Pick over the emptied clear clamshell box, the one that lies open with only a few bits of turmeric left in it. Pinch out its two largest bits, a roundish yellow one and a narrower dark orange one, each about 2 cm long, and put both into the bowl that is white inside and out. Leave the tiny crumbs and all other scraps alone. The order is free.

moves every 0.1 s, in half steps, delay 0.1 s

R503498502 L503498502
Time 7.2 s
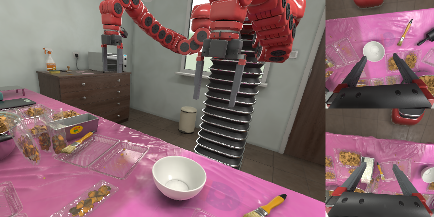C517 R444520442500600500585500447080e472458483 L534525357500600500585500447080e570458391

R503492502 L505492503
R502478501e499480494 L503478502e496482499
R503458499e499460494 L503460502e496462499
R503442499e499444494 L503444502e496446499
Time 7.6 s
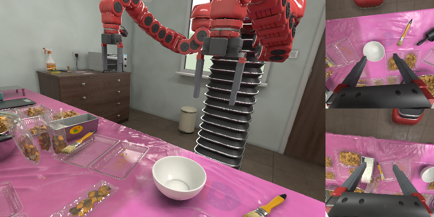C517 R444518442500600500585500447080e472456483 L534522357500600500585500447080e570455391

R504434501e499436494 L505436503e496438499
R503436502e499436494 L505436503e496438499
R502444501e501442496 L503444502e497446498
R502462501e501460496 L503464502e498464499
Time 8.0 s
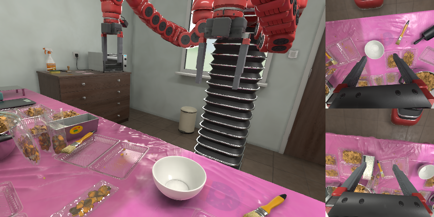C517 R445507442500600500585500447080e472446482 L534512357500600500585500447080e570445391

hold
hold
hold
hold
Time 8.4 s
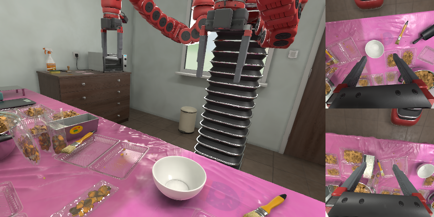C517 R444505442500600500585500447080e472443483 L534510357500600500585500447080e570443391

hold
R507520483497496501460e500524483 L512496496500498500500
R510546461496490502460e506542470 L519496489500496500500
R516576436493484503460e510566453 L529498481500494500500
R520592420491482503460 L536498478500492500500
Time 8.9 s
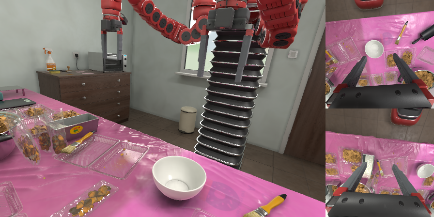C517 R445510438500600499586499449063e472449479 L535510356500600500585500448080e571443390

R527602412488480504463e518574447 L543498476500492500500
R529604411487478506500 L543496476500490500500
R535606412487478506500 L544496477500490500500
R536608414488478507500 L544498477500490500500
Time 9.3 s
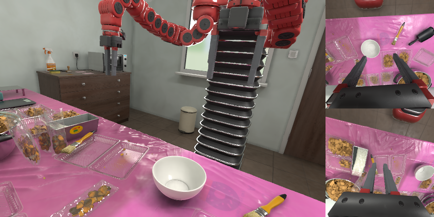C517 R449527424499600493591498460019e475460470 L541510351500600500588500452080e576442387

R540608416487478506500 L544498477499492502500
R545608419486478507500 L544498477499492502500
R551610424486478507500 L544498477500490500500
R555610426486478507500 L545498480500490500500
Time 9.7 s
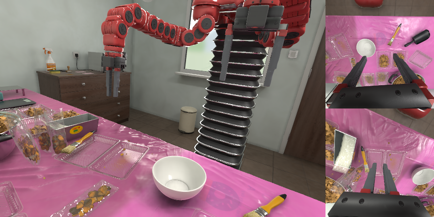C517 R455546410499599487596498472019e480469462 L548510347500600500590500457080e581442385

R552610426487478506500 L544498481500490500500e520504485
R551612428487478506500 L545496480500490500500e524508485
R548612429487478506500 L547496481500490500500e523508484
R546608435487480506500 L546498482500492500500e524504485
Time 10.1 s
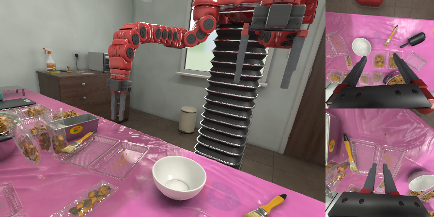C517 R463565398499598481599498484019e485482453 L555510343500600500593500462080e586443382

R538596451489484505500 L542500485500492500500
R527578467 L535500487500494500500
R514550483 L523498494
hold
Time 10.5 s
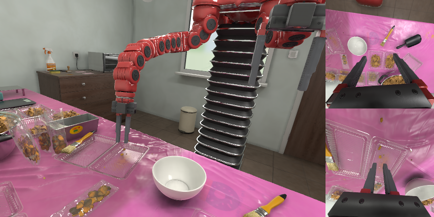C517 R469580389499597476600499493019e489494448 L561510340500600500594500466080e590444381

hold
hold
R501498503
hold
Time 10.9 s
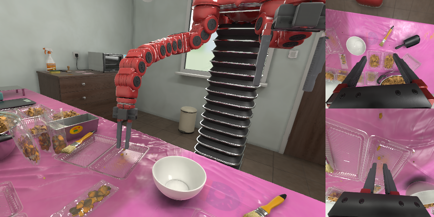C517 R469582389498597475600500493019e490495448 L562510340500600500594500466080e590443381

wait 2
R502494504 L503496507
hold
R502492504 L503496507
hold
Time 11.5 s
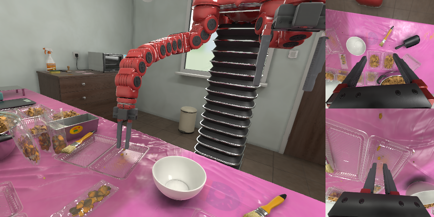C517 R469582389498597475600500493019e490495448 L562510340500600500594500466080e591444381

hold
R501496503
hold
R501504503
R496518502
R496530502
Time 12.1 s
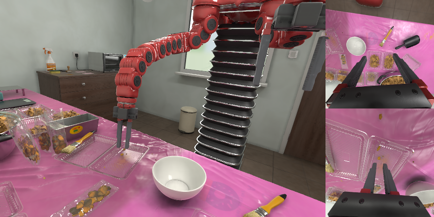C517 R469582389498597475600500493019e490495448 L562509340500600500594500466080e591444381

R498536503
R501536506
R501528506
R501516503
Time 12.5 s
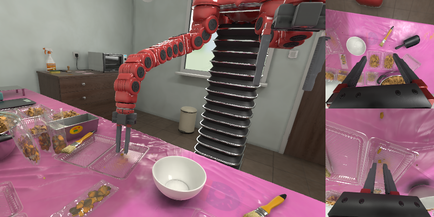C517 R468589389499597475600499493019e491502447 L562509340500600500594500466080e591444381

hold
hold
hold
hold
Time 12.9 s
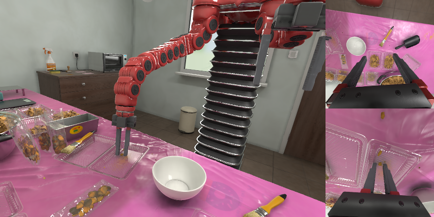C517 R468590389498597475600500493019e491503447 L562509340500600500594500466080e591444381

R502500504500500500497
hold
hold
R503500502500500500497
hold
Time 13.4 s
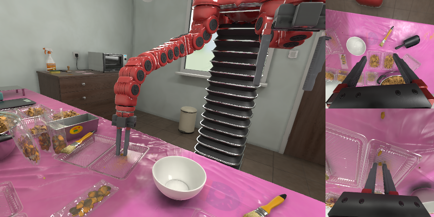C517 R468590389498597475600500493014e491503447 L562509340500600500594500466080e591444381

R503500502500500500497
hold
R502500504500500500497
hold
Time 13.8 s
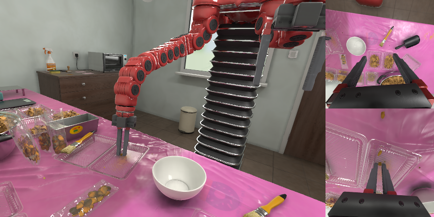C517 R468590389498597475600500493010e491503446 L562509340500600500594500466080e591444381

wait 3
R504496505
R504490505
R504476505
R503458502
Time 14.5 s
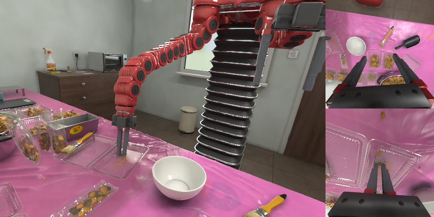C517 R468590389498597475600500493010e491502447 L562510340500600500594500466080e591444381

R501452503
R502464504
hold
hold
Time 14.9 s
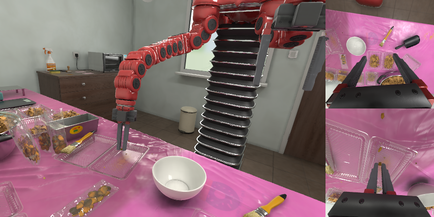C517 R468583389498597475600501493010e490497448 L562509340500600500594500466080e591444381

R503498502
hold
hold
R515474488496502499500
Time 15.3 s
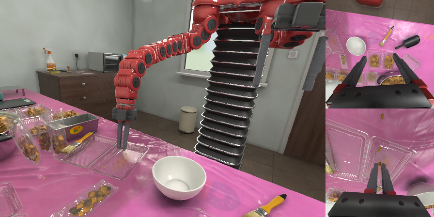C517 R468583389498597475600500493010e490497448 L562509340500600500594500466080e591444381

R529450471492504502500e517482500
R553434446486506503500e532476492
R575432428484508502500 L502498504
R592438413482510502500
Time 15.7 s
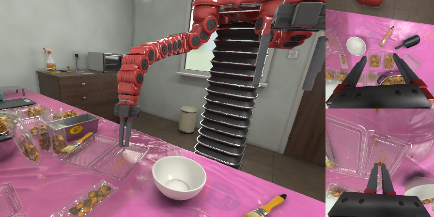C517 R473576384496596471600501490010e494493447 L562509340500600500594500466080e591444381

R601446407482510502500
R607456408480510501500
R613464410480508501500 L502498504
R617476415479508503500
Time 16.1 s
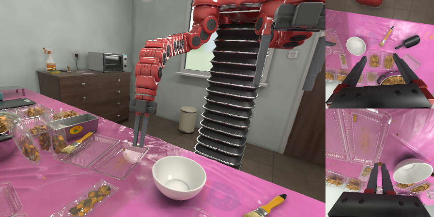C517 R490568368493592462599501485010e506491441 L562510340500600500594500466080e591444381

R620492419481508504500
R617520429483508503500
R606548439487506501500
R579576457 L501498503
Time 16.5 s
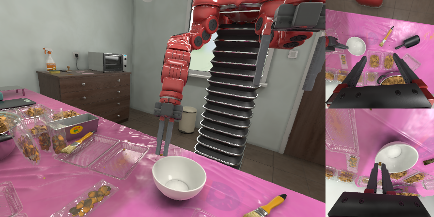C517 R511570353490588453598500480010e520495434 L563509340500600500594500466080e591444381

R550592476494502501500
R523586491
R507568500
R499542504
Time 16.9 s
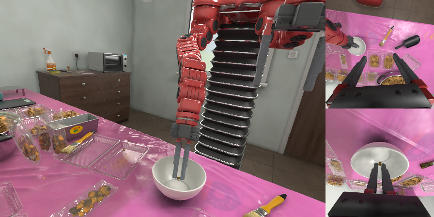C517 R518584350490587451598500479010e527504429 L562510340500600500594500466080e591444381

hold
hold
hold
hold
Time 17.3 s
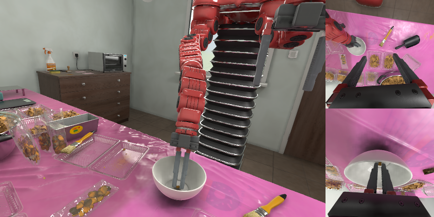C517 R517586349489586451598500479010e528506429 L562510340500600500594500466080e591444381

hold
hold
hold
R500498507
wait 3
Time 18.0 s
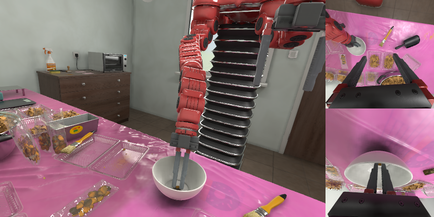C517 R517587350489586451598500479010e528506429 L562510340500600500594500466080e591444381

hold
R499496504500500500534
R501490506500502500500
R502470504498512503500
R501442503494524506500
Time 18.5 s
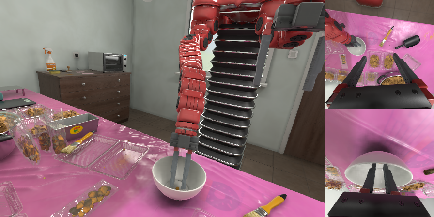C517 R517586350489587451598500478036e529506430 L562510340500600500594500466080e591444381

R489416505490538508500
R480410515488546507500
R461416526487548508500
R447430536489550509500
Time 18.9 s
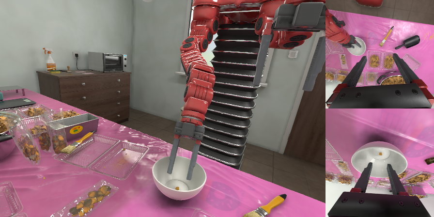C517 R516574351477584450591501460044e540512435 L563509340500600500594500466080e591444381

R432450548491550511500
R425464554491550511500
R421480560491550511500
R421486560489548509500
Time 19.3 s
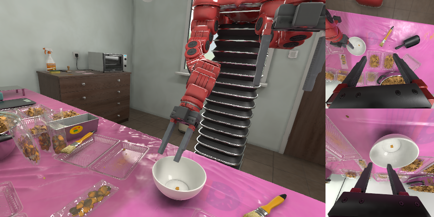C517 R505566358460579454577502436044e546516439 L562510340500600500594500466080e590444381

R422496566491548511500
R423504569491548511500
R420512572492542509500
R415516576493532507500
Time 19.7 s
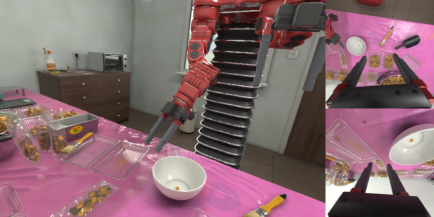C517 R493566369445575463557501418044e547522442 L563510340500600500594500466080e591444381

R407526582494520506500
R404540585
R409554588
R419558588
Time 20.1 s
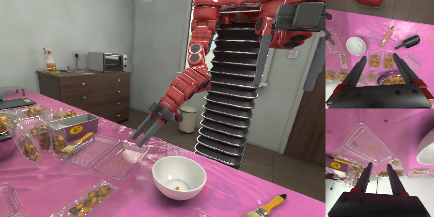C517 R478571382440573467548500412044e541529450 L563510340500600500594500466080e591444381

R447562582
R473552566
R491534542e505522528
hold
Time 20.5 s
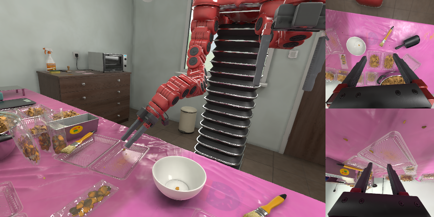C517 R470581395440573467548500412044e539537459 L562510340500600500594500466080e591444381

hold
hold
hold
hold
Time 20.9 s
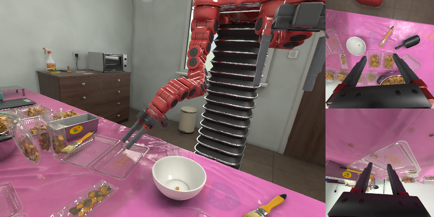C517 R469583396439572467547500412044e540537459 L562510340500600500594500466080e591444381

hold
R500498500
hold
hold
R500496500
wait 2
R498512499497502505500
R498524499495502511500
R497530501
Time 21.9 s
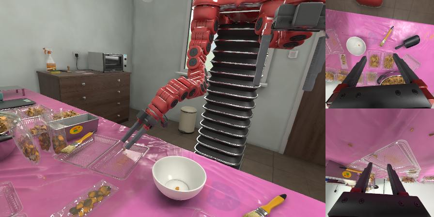C517 R469583395438571467547500412044e540538459 L562510340500600500594500466080e591444381

R499526504
R498516506
R498508506
R499504504
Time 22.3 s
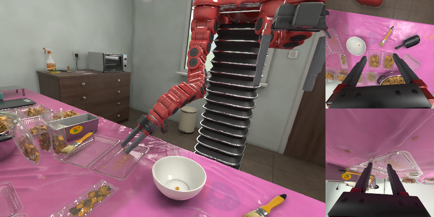C517 R469588396435569467546501411044e540540461 L562510340500600500594500466080e591444381

R502504501
R502502497
R503500495
R506498492
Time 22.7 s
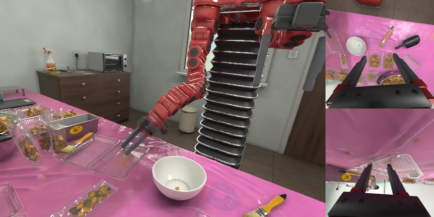C517 R469589395435569466547500411044e540540461 L562510340500600500594500466080e591444381

R508498488
R509498487
R509498487
R507496490
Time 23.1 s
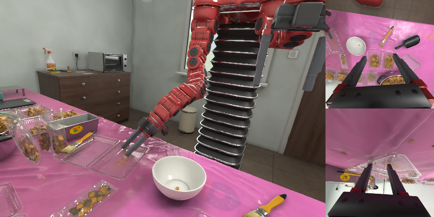C517 R470589393435569467546501411044e540540459 L562510340500600500594500466080e591444381

R503494495
R500490500
R501486503
hold
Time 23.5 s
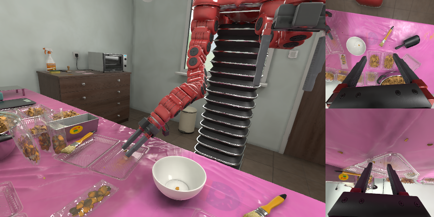C517 R470588392435569467546501411044e540539459 L562510340500600500594500466080e591444381

R501490503
R499494502499500502500
hold
hold
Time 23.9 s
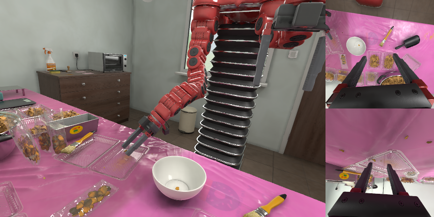C517 R470587392435569466546501411044e541539459 L562510340500600500594500466080e591444381

hold
R499496502507494490471
R499494502515486481500
R498490503522482474500
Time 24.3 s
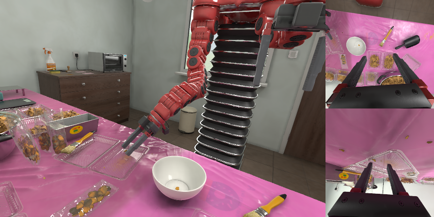C517 R470587392439572467549501413031e539537458 L562510340500600500594500466080e591444381

R499490504525478471500
R500490507526478469500
R501492510526478469500
R499490509526478469500
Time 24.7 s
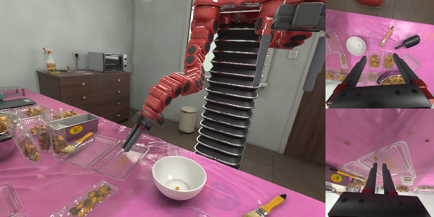C517 R470585393455585471560504420015e530530453 L562510340500600500594500466080e591444381

R501490510527478467500
R501492513527478467500
R498490513526478469500
R500492517526478469500
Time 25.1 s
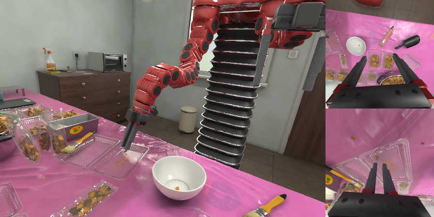C517 R470585394474594480570504429015e517520449 L562510340500600500594500466080e591444381

R500490517526478469500
R500490517523480472500
R500494517521484476500e402404470
R500494517519486479500e417400461
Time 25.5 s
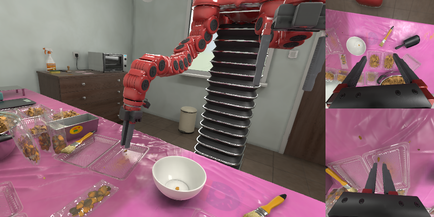C517 R470584396490599491578502438015e501508445 L562510340500600500594500466080e591444381

R500490514513492485500e440416464
R502488511
R503490507502500494500
hold
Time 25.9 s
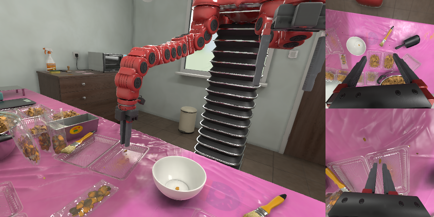C517 R470583397497600497581500441015e494498442 L562510340500600500594500466080e591444381

hold
R502496504
hold
hold
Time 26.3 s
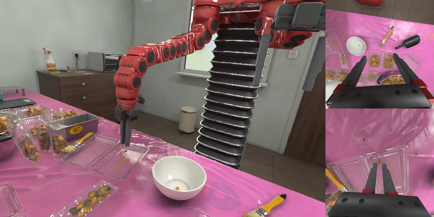C517 R470583397498600496581499441015e494497441 L562510340500600500594500466080e591444381

R501500506 L502500504
R503510507e502512497 L502510504e494510498
R504522505e501526498 L502524504e494522498
R504530505e501534498 L502530504e494530498
R501522503e501526498 L501524503
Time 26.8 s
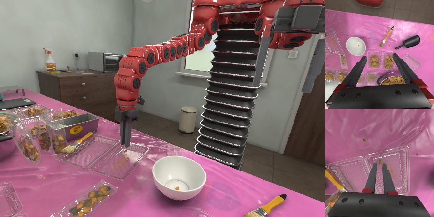C517 R470586397498600497581499441015e494500441 L562512340500600500594500466080e591447381

Re499512497
hold
R502498504
hold
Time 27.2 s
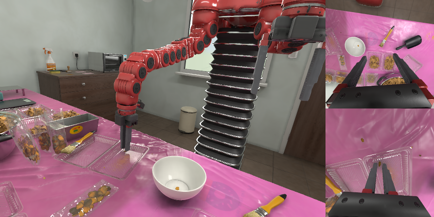C517 R470588397498600497581499441015e494502441 L562514340500600500594500466080e591449381

hold
hold
R504502505499492502500 L502498504
R506506506499486502500
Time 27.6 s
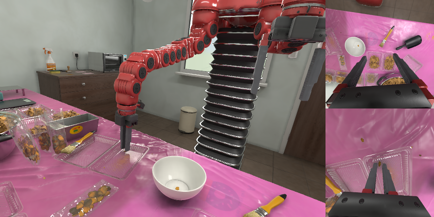C517 R470588397498600496581500442015e494502441 L562515340500600500594500466080e591449381

R504510508499486502500
R506510506
hold
hold
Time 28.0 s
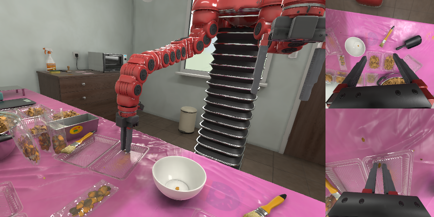C517 R470590398498600496585500447015e494503442 L562514340500600500594500466080e591449381

hold
R502498504
hold
R502498504500500500497
R502498504500500500496
hold
R503498502500500500497
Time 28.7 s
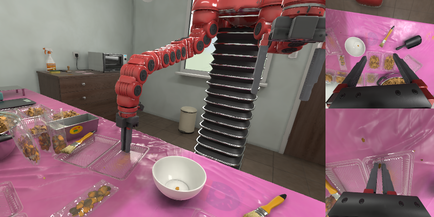C517 R470590398498600496585500447011e494503442 L562514340500600500594500466080e591449381

hold
hold
R502496504
R502488504
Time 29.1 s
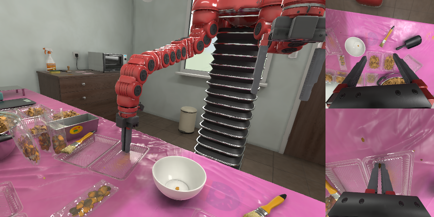C517 R470590397498600496585500447007e494503441 L562515340500600500594500466080e591449381

R501474506
R502456504e492472504
R501454506500500500497
hold
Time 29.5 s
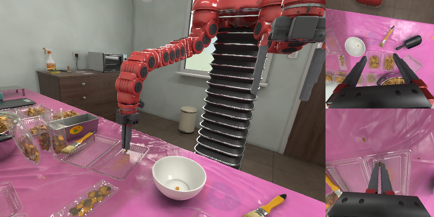C517 R470585397497600496585500447006e493500443 L562514340500600500594500466080e591449381

hold
hold
hold
hold
hold
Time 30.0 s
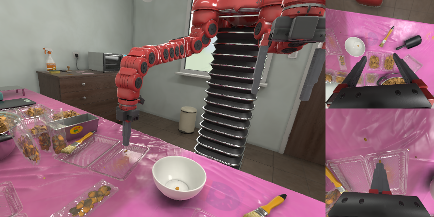C517 R470584398498600496585500447000e493498443 L562515340500600500594500466080e591449381

R502498504504508498515
R504500505508514496500
R505498503508514496500
hold
hold
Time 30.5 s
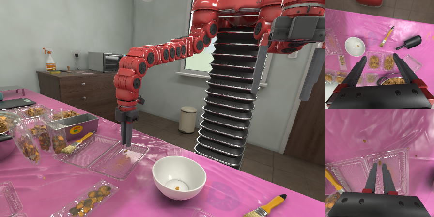C517 R471584398500600500581500442015e493498439 L562515340500600500594500466080e591449381

hold
R502496504
L502498504
hold
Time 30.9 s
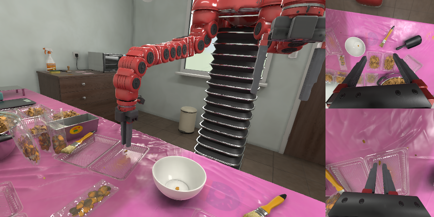C517 R471584398500600500581500441015e494498439 L562514340500600500594500466080e591449381

hold
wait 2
R503496507 L502498504
R503496509
hold
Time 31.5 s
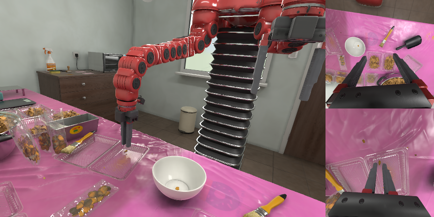C517 R471584398500600500581500441015e493498439 L562515340500600500594500466080e591449381

hold
hold
hold
R502500504 L501500503
R502508504e499512497 L501510503e494508498
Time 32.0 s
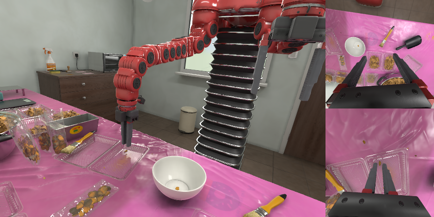C517 R471584398500600500581500441015e493498440 L562515340500600500594500466080e591449381

R502520504e499524497 L502522504e494520498
R502526504e499534497 L502528504e495526497
R502520504e502524497 L502520504
R502508504e502512497
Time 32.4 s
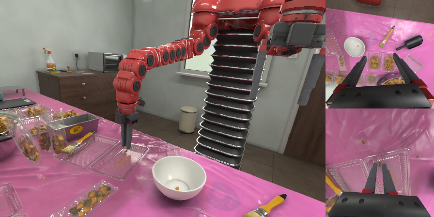C517 R471587398500600500581500441015e493502440 L562518340500600500594500466080e591453381

Re502502497
L502498504
hold
hold
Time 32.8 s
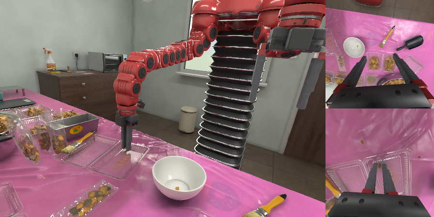C517 R471588398500600500581500441015e493502440 L562519340500600500594500466080e591453381

R502502501498498499500
R500506500497496501500
R500510500
R500510500
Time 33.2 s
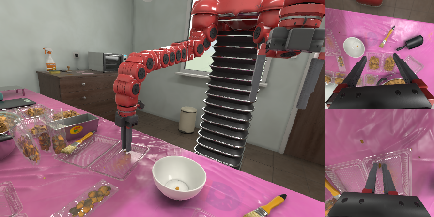C517 R470589398500600499582500442015e493503439 L562519340500600500594500466080e591453381

R502508501
hold
hold
R502500504500500500500
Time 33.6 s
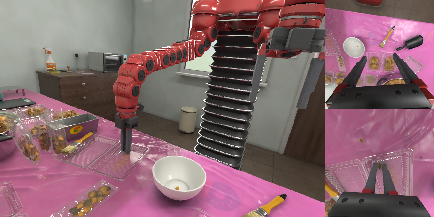C517 R470590397500600499582500442015e494503439 L562519340500600500594500466080e591453381

hold
hold
hold
hold
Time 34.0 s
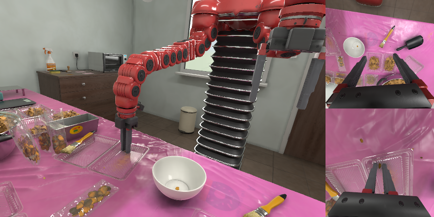C517 R470590397500600500582500442015e494503438 L562519340500600500594500466080e591453381

R502500504500500500497
hold
hold
hold
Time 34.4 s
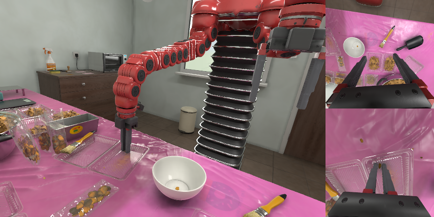C517 R470590397500600500582500442013e494503438 L562519340500600500594500466080e591453381

R502500504500500500497
hold
R502500504498500499497
hold
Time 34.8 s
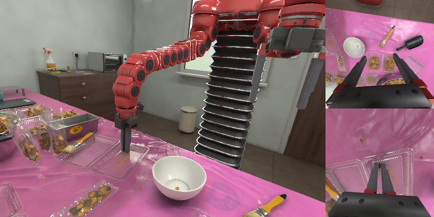C517 R470590397500600500582500442007e494503437 L562519340500600500594500466080e591453381

hold
R504500505499500502500
R504496505
R504490505
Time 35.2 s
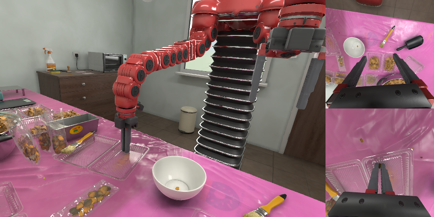C517 R470590397499600500582500442006e494503438 L562519340500600500594500466080e591453381

R504476505
R502456504e492472509
R501454506500500500497
R501466506
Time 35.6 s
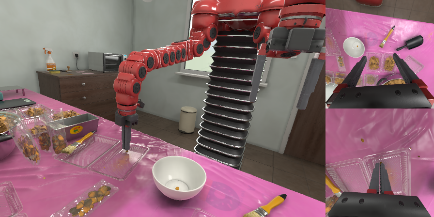C517 R470586397499600499582500442003e493500440 L562519340500600500594500466080e591453381

hold
hold
hold
R508504503500500500516
R511512502
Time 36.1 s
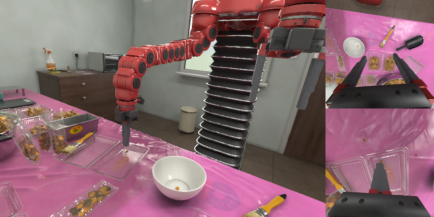C517 R470584397499600500582500442000e493499440 L562519340500600500594500466080e591453381

R511522502
R508528503
R503526502
R503520502
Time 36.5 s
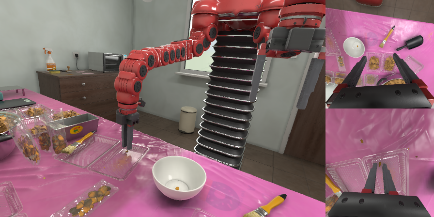C517 R472588397500600500582500442016e494502439 L562519340500600500594500466080e591453381

R501510503
hold
hold
hold
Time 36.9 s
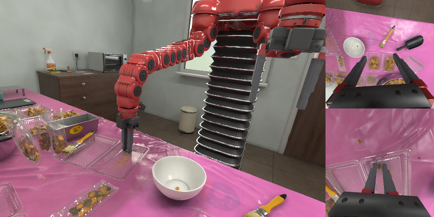C517 R472590397499600500582500442016e494503439 L562519340500600500594500466080e591453381

hold
hold
hold
R503496502
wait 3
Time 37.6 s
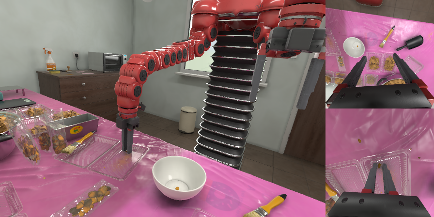C517 R472590397499600500582500442016e495503438 L562519340500600500594500466080e591453381

R506498502
R510498499
R517498497
R522496493
R523496491
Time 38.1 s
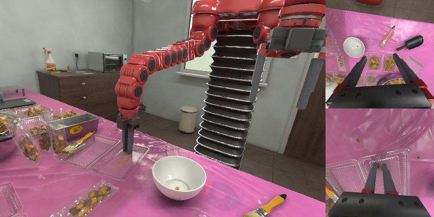C517 R473590396499600500582500442016e496503437 L562519340500600500594500466080e591453381

R524496490
R524496490
R524496490
R516494494
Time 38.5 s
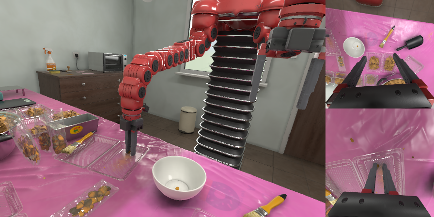C517 R477590393499600500582500442016e498503435 L562519340500600500594500466080e591453381

R510492499
R501486506
R499482509
hold
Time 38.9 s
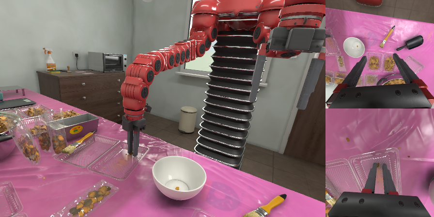C517 R478589392499600500582500442016e499503435 L562519340500600500594500466080e591453381

R500490507
hold
hold
hold
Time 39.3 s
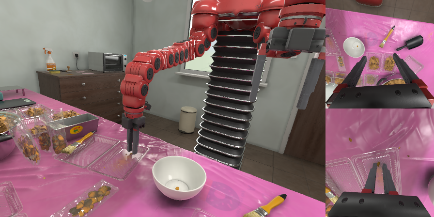C517 R477588393499600500582500442016e498502436 L562519340500600500594500466080e591453381

R500498507501484498508
R499500509501466498500
R499498509501432498500
R498496506500404500500
R501496506500382500500
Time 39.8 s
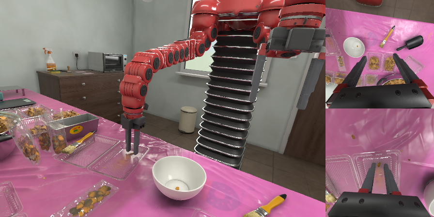C517 R477588393500600500593500463024e497500435 L562519340500600500594500466080e591453381

R504498505500372500500
R506498506500370500500
R504498505500374500500
R503496507500388500500
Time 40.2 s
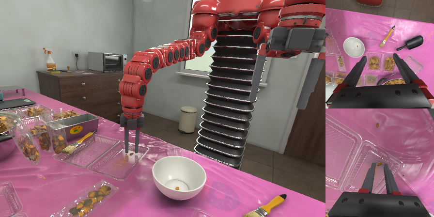C517 R477588393500600500594500533024e497500435 L562519340500600500594500466080e591453381

R502496504500406500500
R502496504500438500500
hold
hold
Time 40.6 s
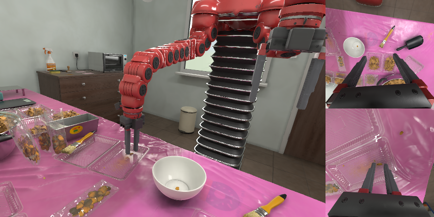C517 R477588393500600501567499574024e498500434 L562519340500600500594500466080e591453381

hold
hold
R501496506500528500491
R501496506500560500500e502502497
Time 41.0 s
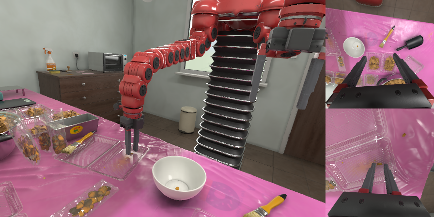C517 R477588393500600501565499576024e498501434 L562519340500600500594500466080e591453381

R502496504500594500500
R502496504499618502500
R504496505500630500500
R504496505500634500500e505520503
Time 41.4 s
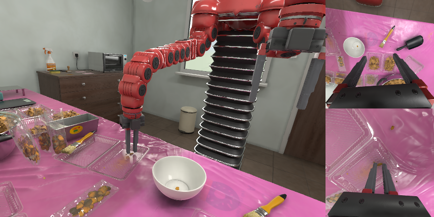C517 R477588393500600501595500532015e498501435 L562519340500600500594500466080e591453381

R502496504500634500500
R503498507500628500500
R503502507500602500500
R501506506500572500500
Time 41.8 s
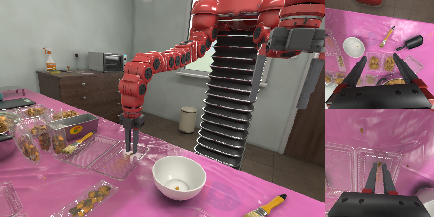C517 R477588393501600500591499459015e500508436 L562519340500600500594500466080e591453381

R499512504500540500500
R499512504
hold
hold
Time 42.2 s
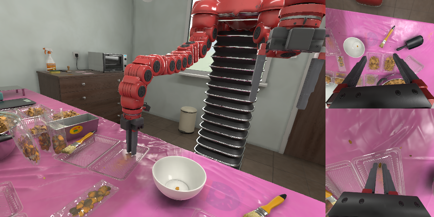C517 R477590394501600500578499438015e500509436 L562519340500600500594500466080e591453381

hold
hold
hold
R502498501
R502500501
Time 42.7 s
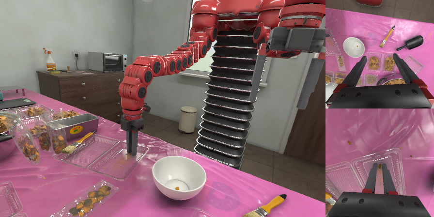C517 R477590394501600500578499438015e500509436 L562519340500600500594500466080e591453381

hold
hold
hold
R502498501500500500497
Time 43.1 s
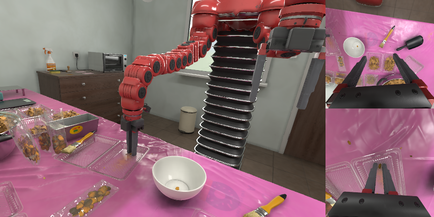C517 R477590394501600500579500438015e500507435 L562519340500600500594500466080e591453381

hold
hold
R503498507500500500497
hold
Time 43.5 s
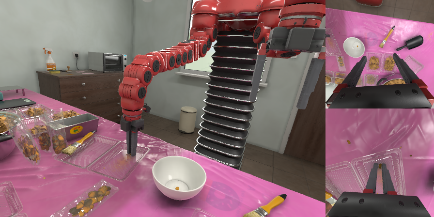C517 R477590393501600501579500438009e500504434 L562519340500600500594500466080e591453381

R501498506499500502497
hold
hold
hold
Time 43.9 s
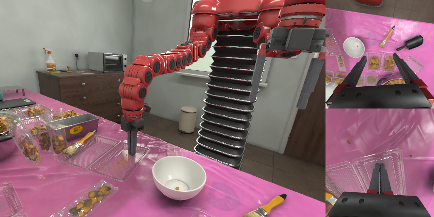C517 R477590393500600500579500438003e500507435 L562519340500600500594500466080e591453381

hold
hold
R499492504
R499482504
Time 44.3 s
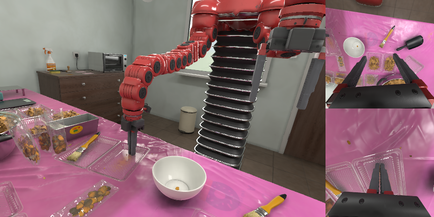C517 R477590393500600500579500438003e500507435 L562519340500600500594500466080e591453381

R499464502
R501454503
R501462503
R502478504501500498500
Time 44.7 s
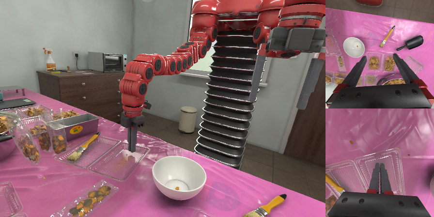C517 R477585394500600500578500438003e502509437 L562519340500600500594500466080e591453381

R500488500
hold
hold
hold
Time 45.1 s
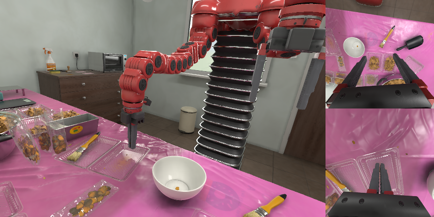C517 R477584394501600500578500438003e501508437 L562519340500600500594500466080e591453381

R508476488493496503500
R519454472488492507500
R538436444481486511500
R557432423477484513500
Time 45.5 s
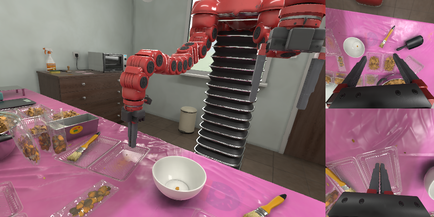C517 R478579391499600496580499440003e505509437 L562519340500600500594500466080e591453381

R571440408476482515500
R579446401474482517500
R588456398473480515500
R590462399472480517500
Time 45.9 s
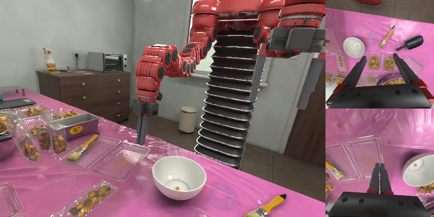C517 R490570376491598482586498449003e517509433 L562519340500600500594500466080e591453381

R595478402470480516500
R599494407472482517500
R595526417477484513500
R585556432482488509500
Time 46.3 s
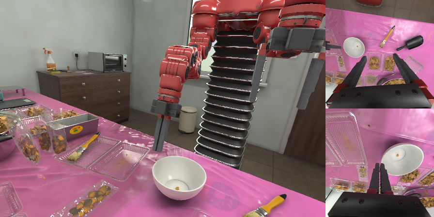C517 R507568357485592465591500459003e530511429 L562519340500600500594500466080e591453381

R560580454
R536590476
R516580491
R506562499
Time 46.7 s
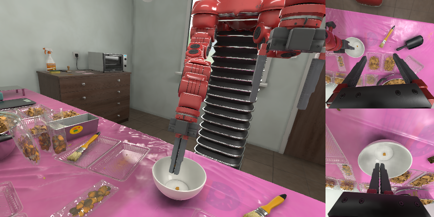C517 R515580351484590461593500462003e534515427 L562519340500600500594500466080e591453381

R502538504497500501500
R499518504
hold
hold
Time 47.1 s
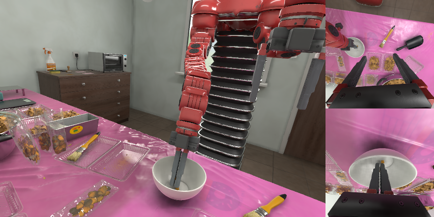C517 R515587351484590460593500462003e534517427 L562519340500600500594500466080e591453381

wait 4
R499496502
hold
hold
R499498502500500500525
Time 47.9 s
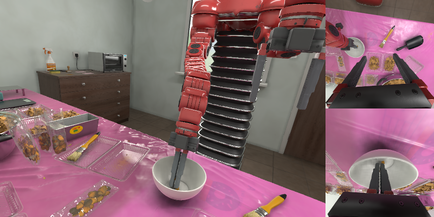C517 R515587350484590460593500462003e534517427 L562519340500600500594500466080e591453381

hold
hold
hold
hold
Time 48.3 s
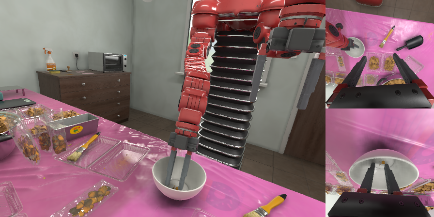C517 R515587350484590460593500462028e534516427 L562519340500600500594500466080e591453381

hold
R502486504
R501466506
R502436508
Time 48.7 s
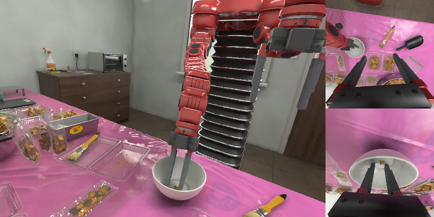C517 R515585351484590460593500462028e534517428 L562519340500600500594500466080e591453381

R502406511
R504386512
R506378513
R504388512
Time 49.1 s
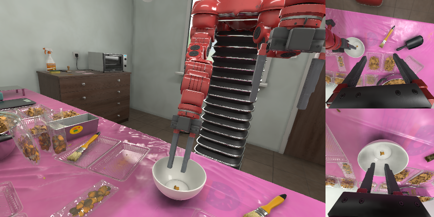C517 R515569352484590459593499462028e537514429 L562519340500600500594500466080e591453381

R503406509
R503436509
R501462506
hold
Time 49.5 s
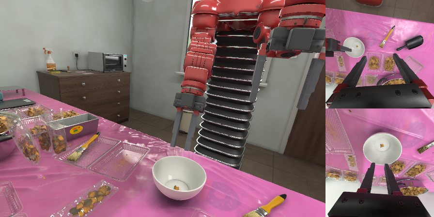C517 R516556354484590459593500462028e538508429 L562519340500600500594500466080e591453381

hold
hold
R499496502
hold
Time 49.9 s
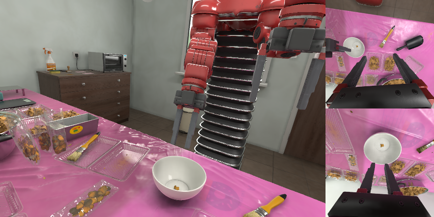C517 R516556354484590460593500462028e538508428 L562519340500600500594500466080e591453381

hold
hold
hold
hold
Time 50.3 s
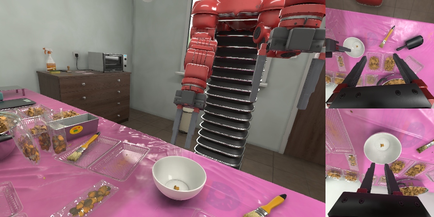C517 R516556354484590460593500462028e537507428 L562519340500600500594500466080e591453381

hold
hold
hold
hold
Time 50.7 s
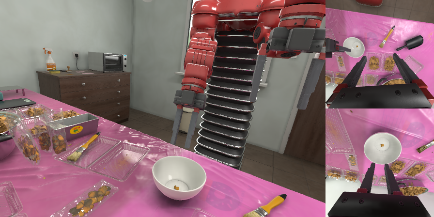C517 R516556354484590460593500462028e537507428 L562519340500600500594500466080e591453381

done
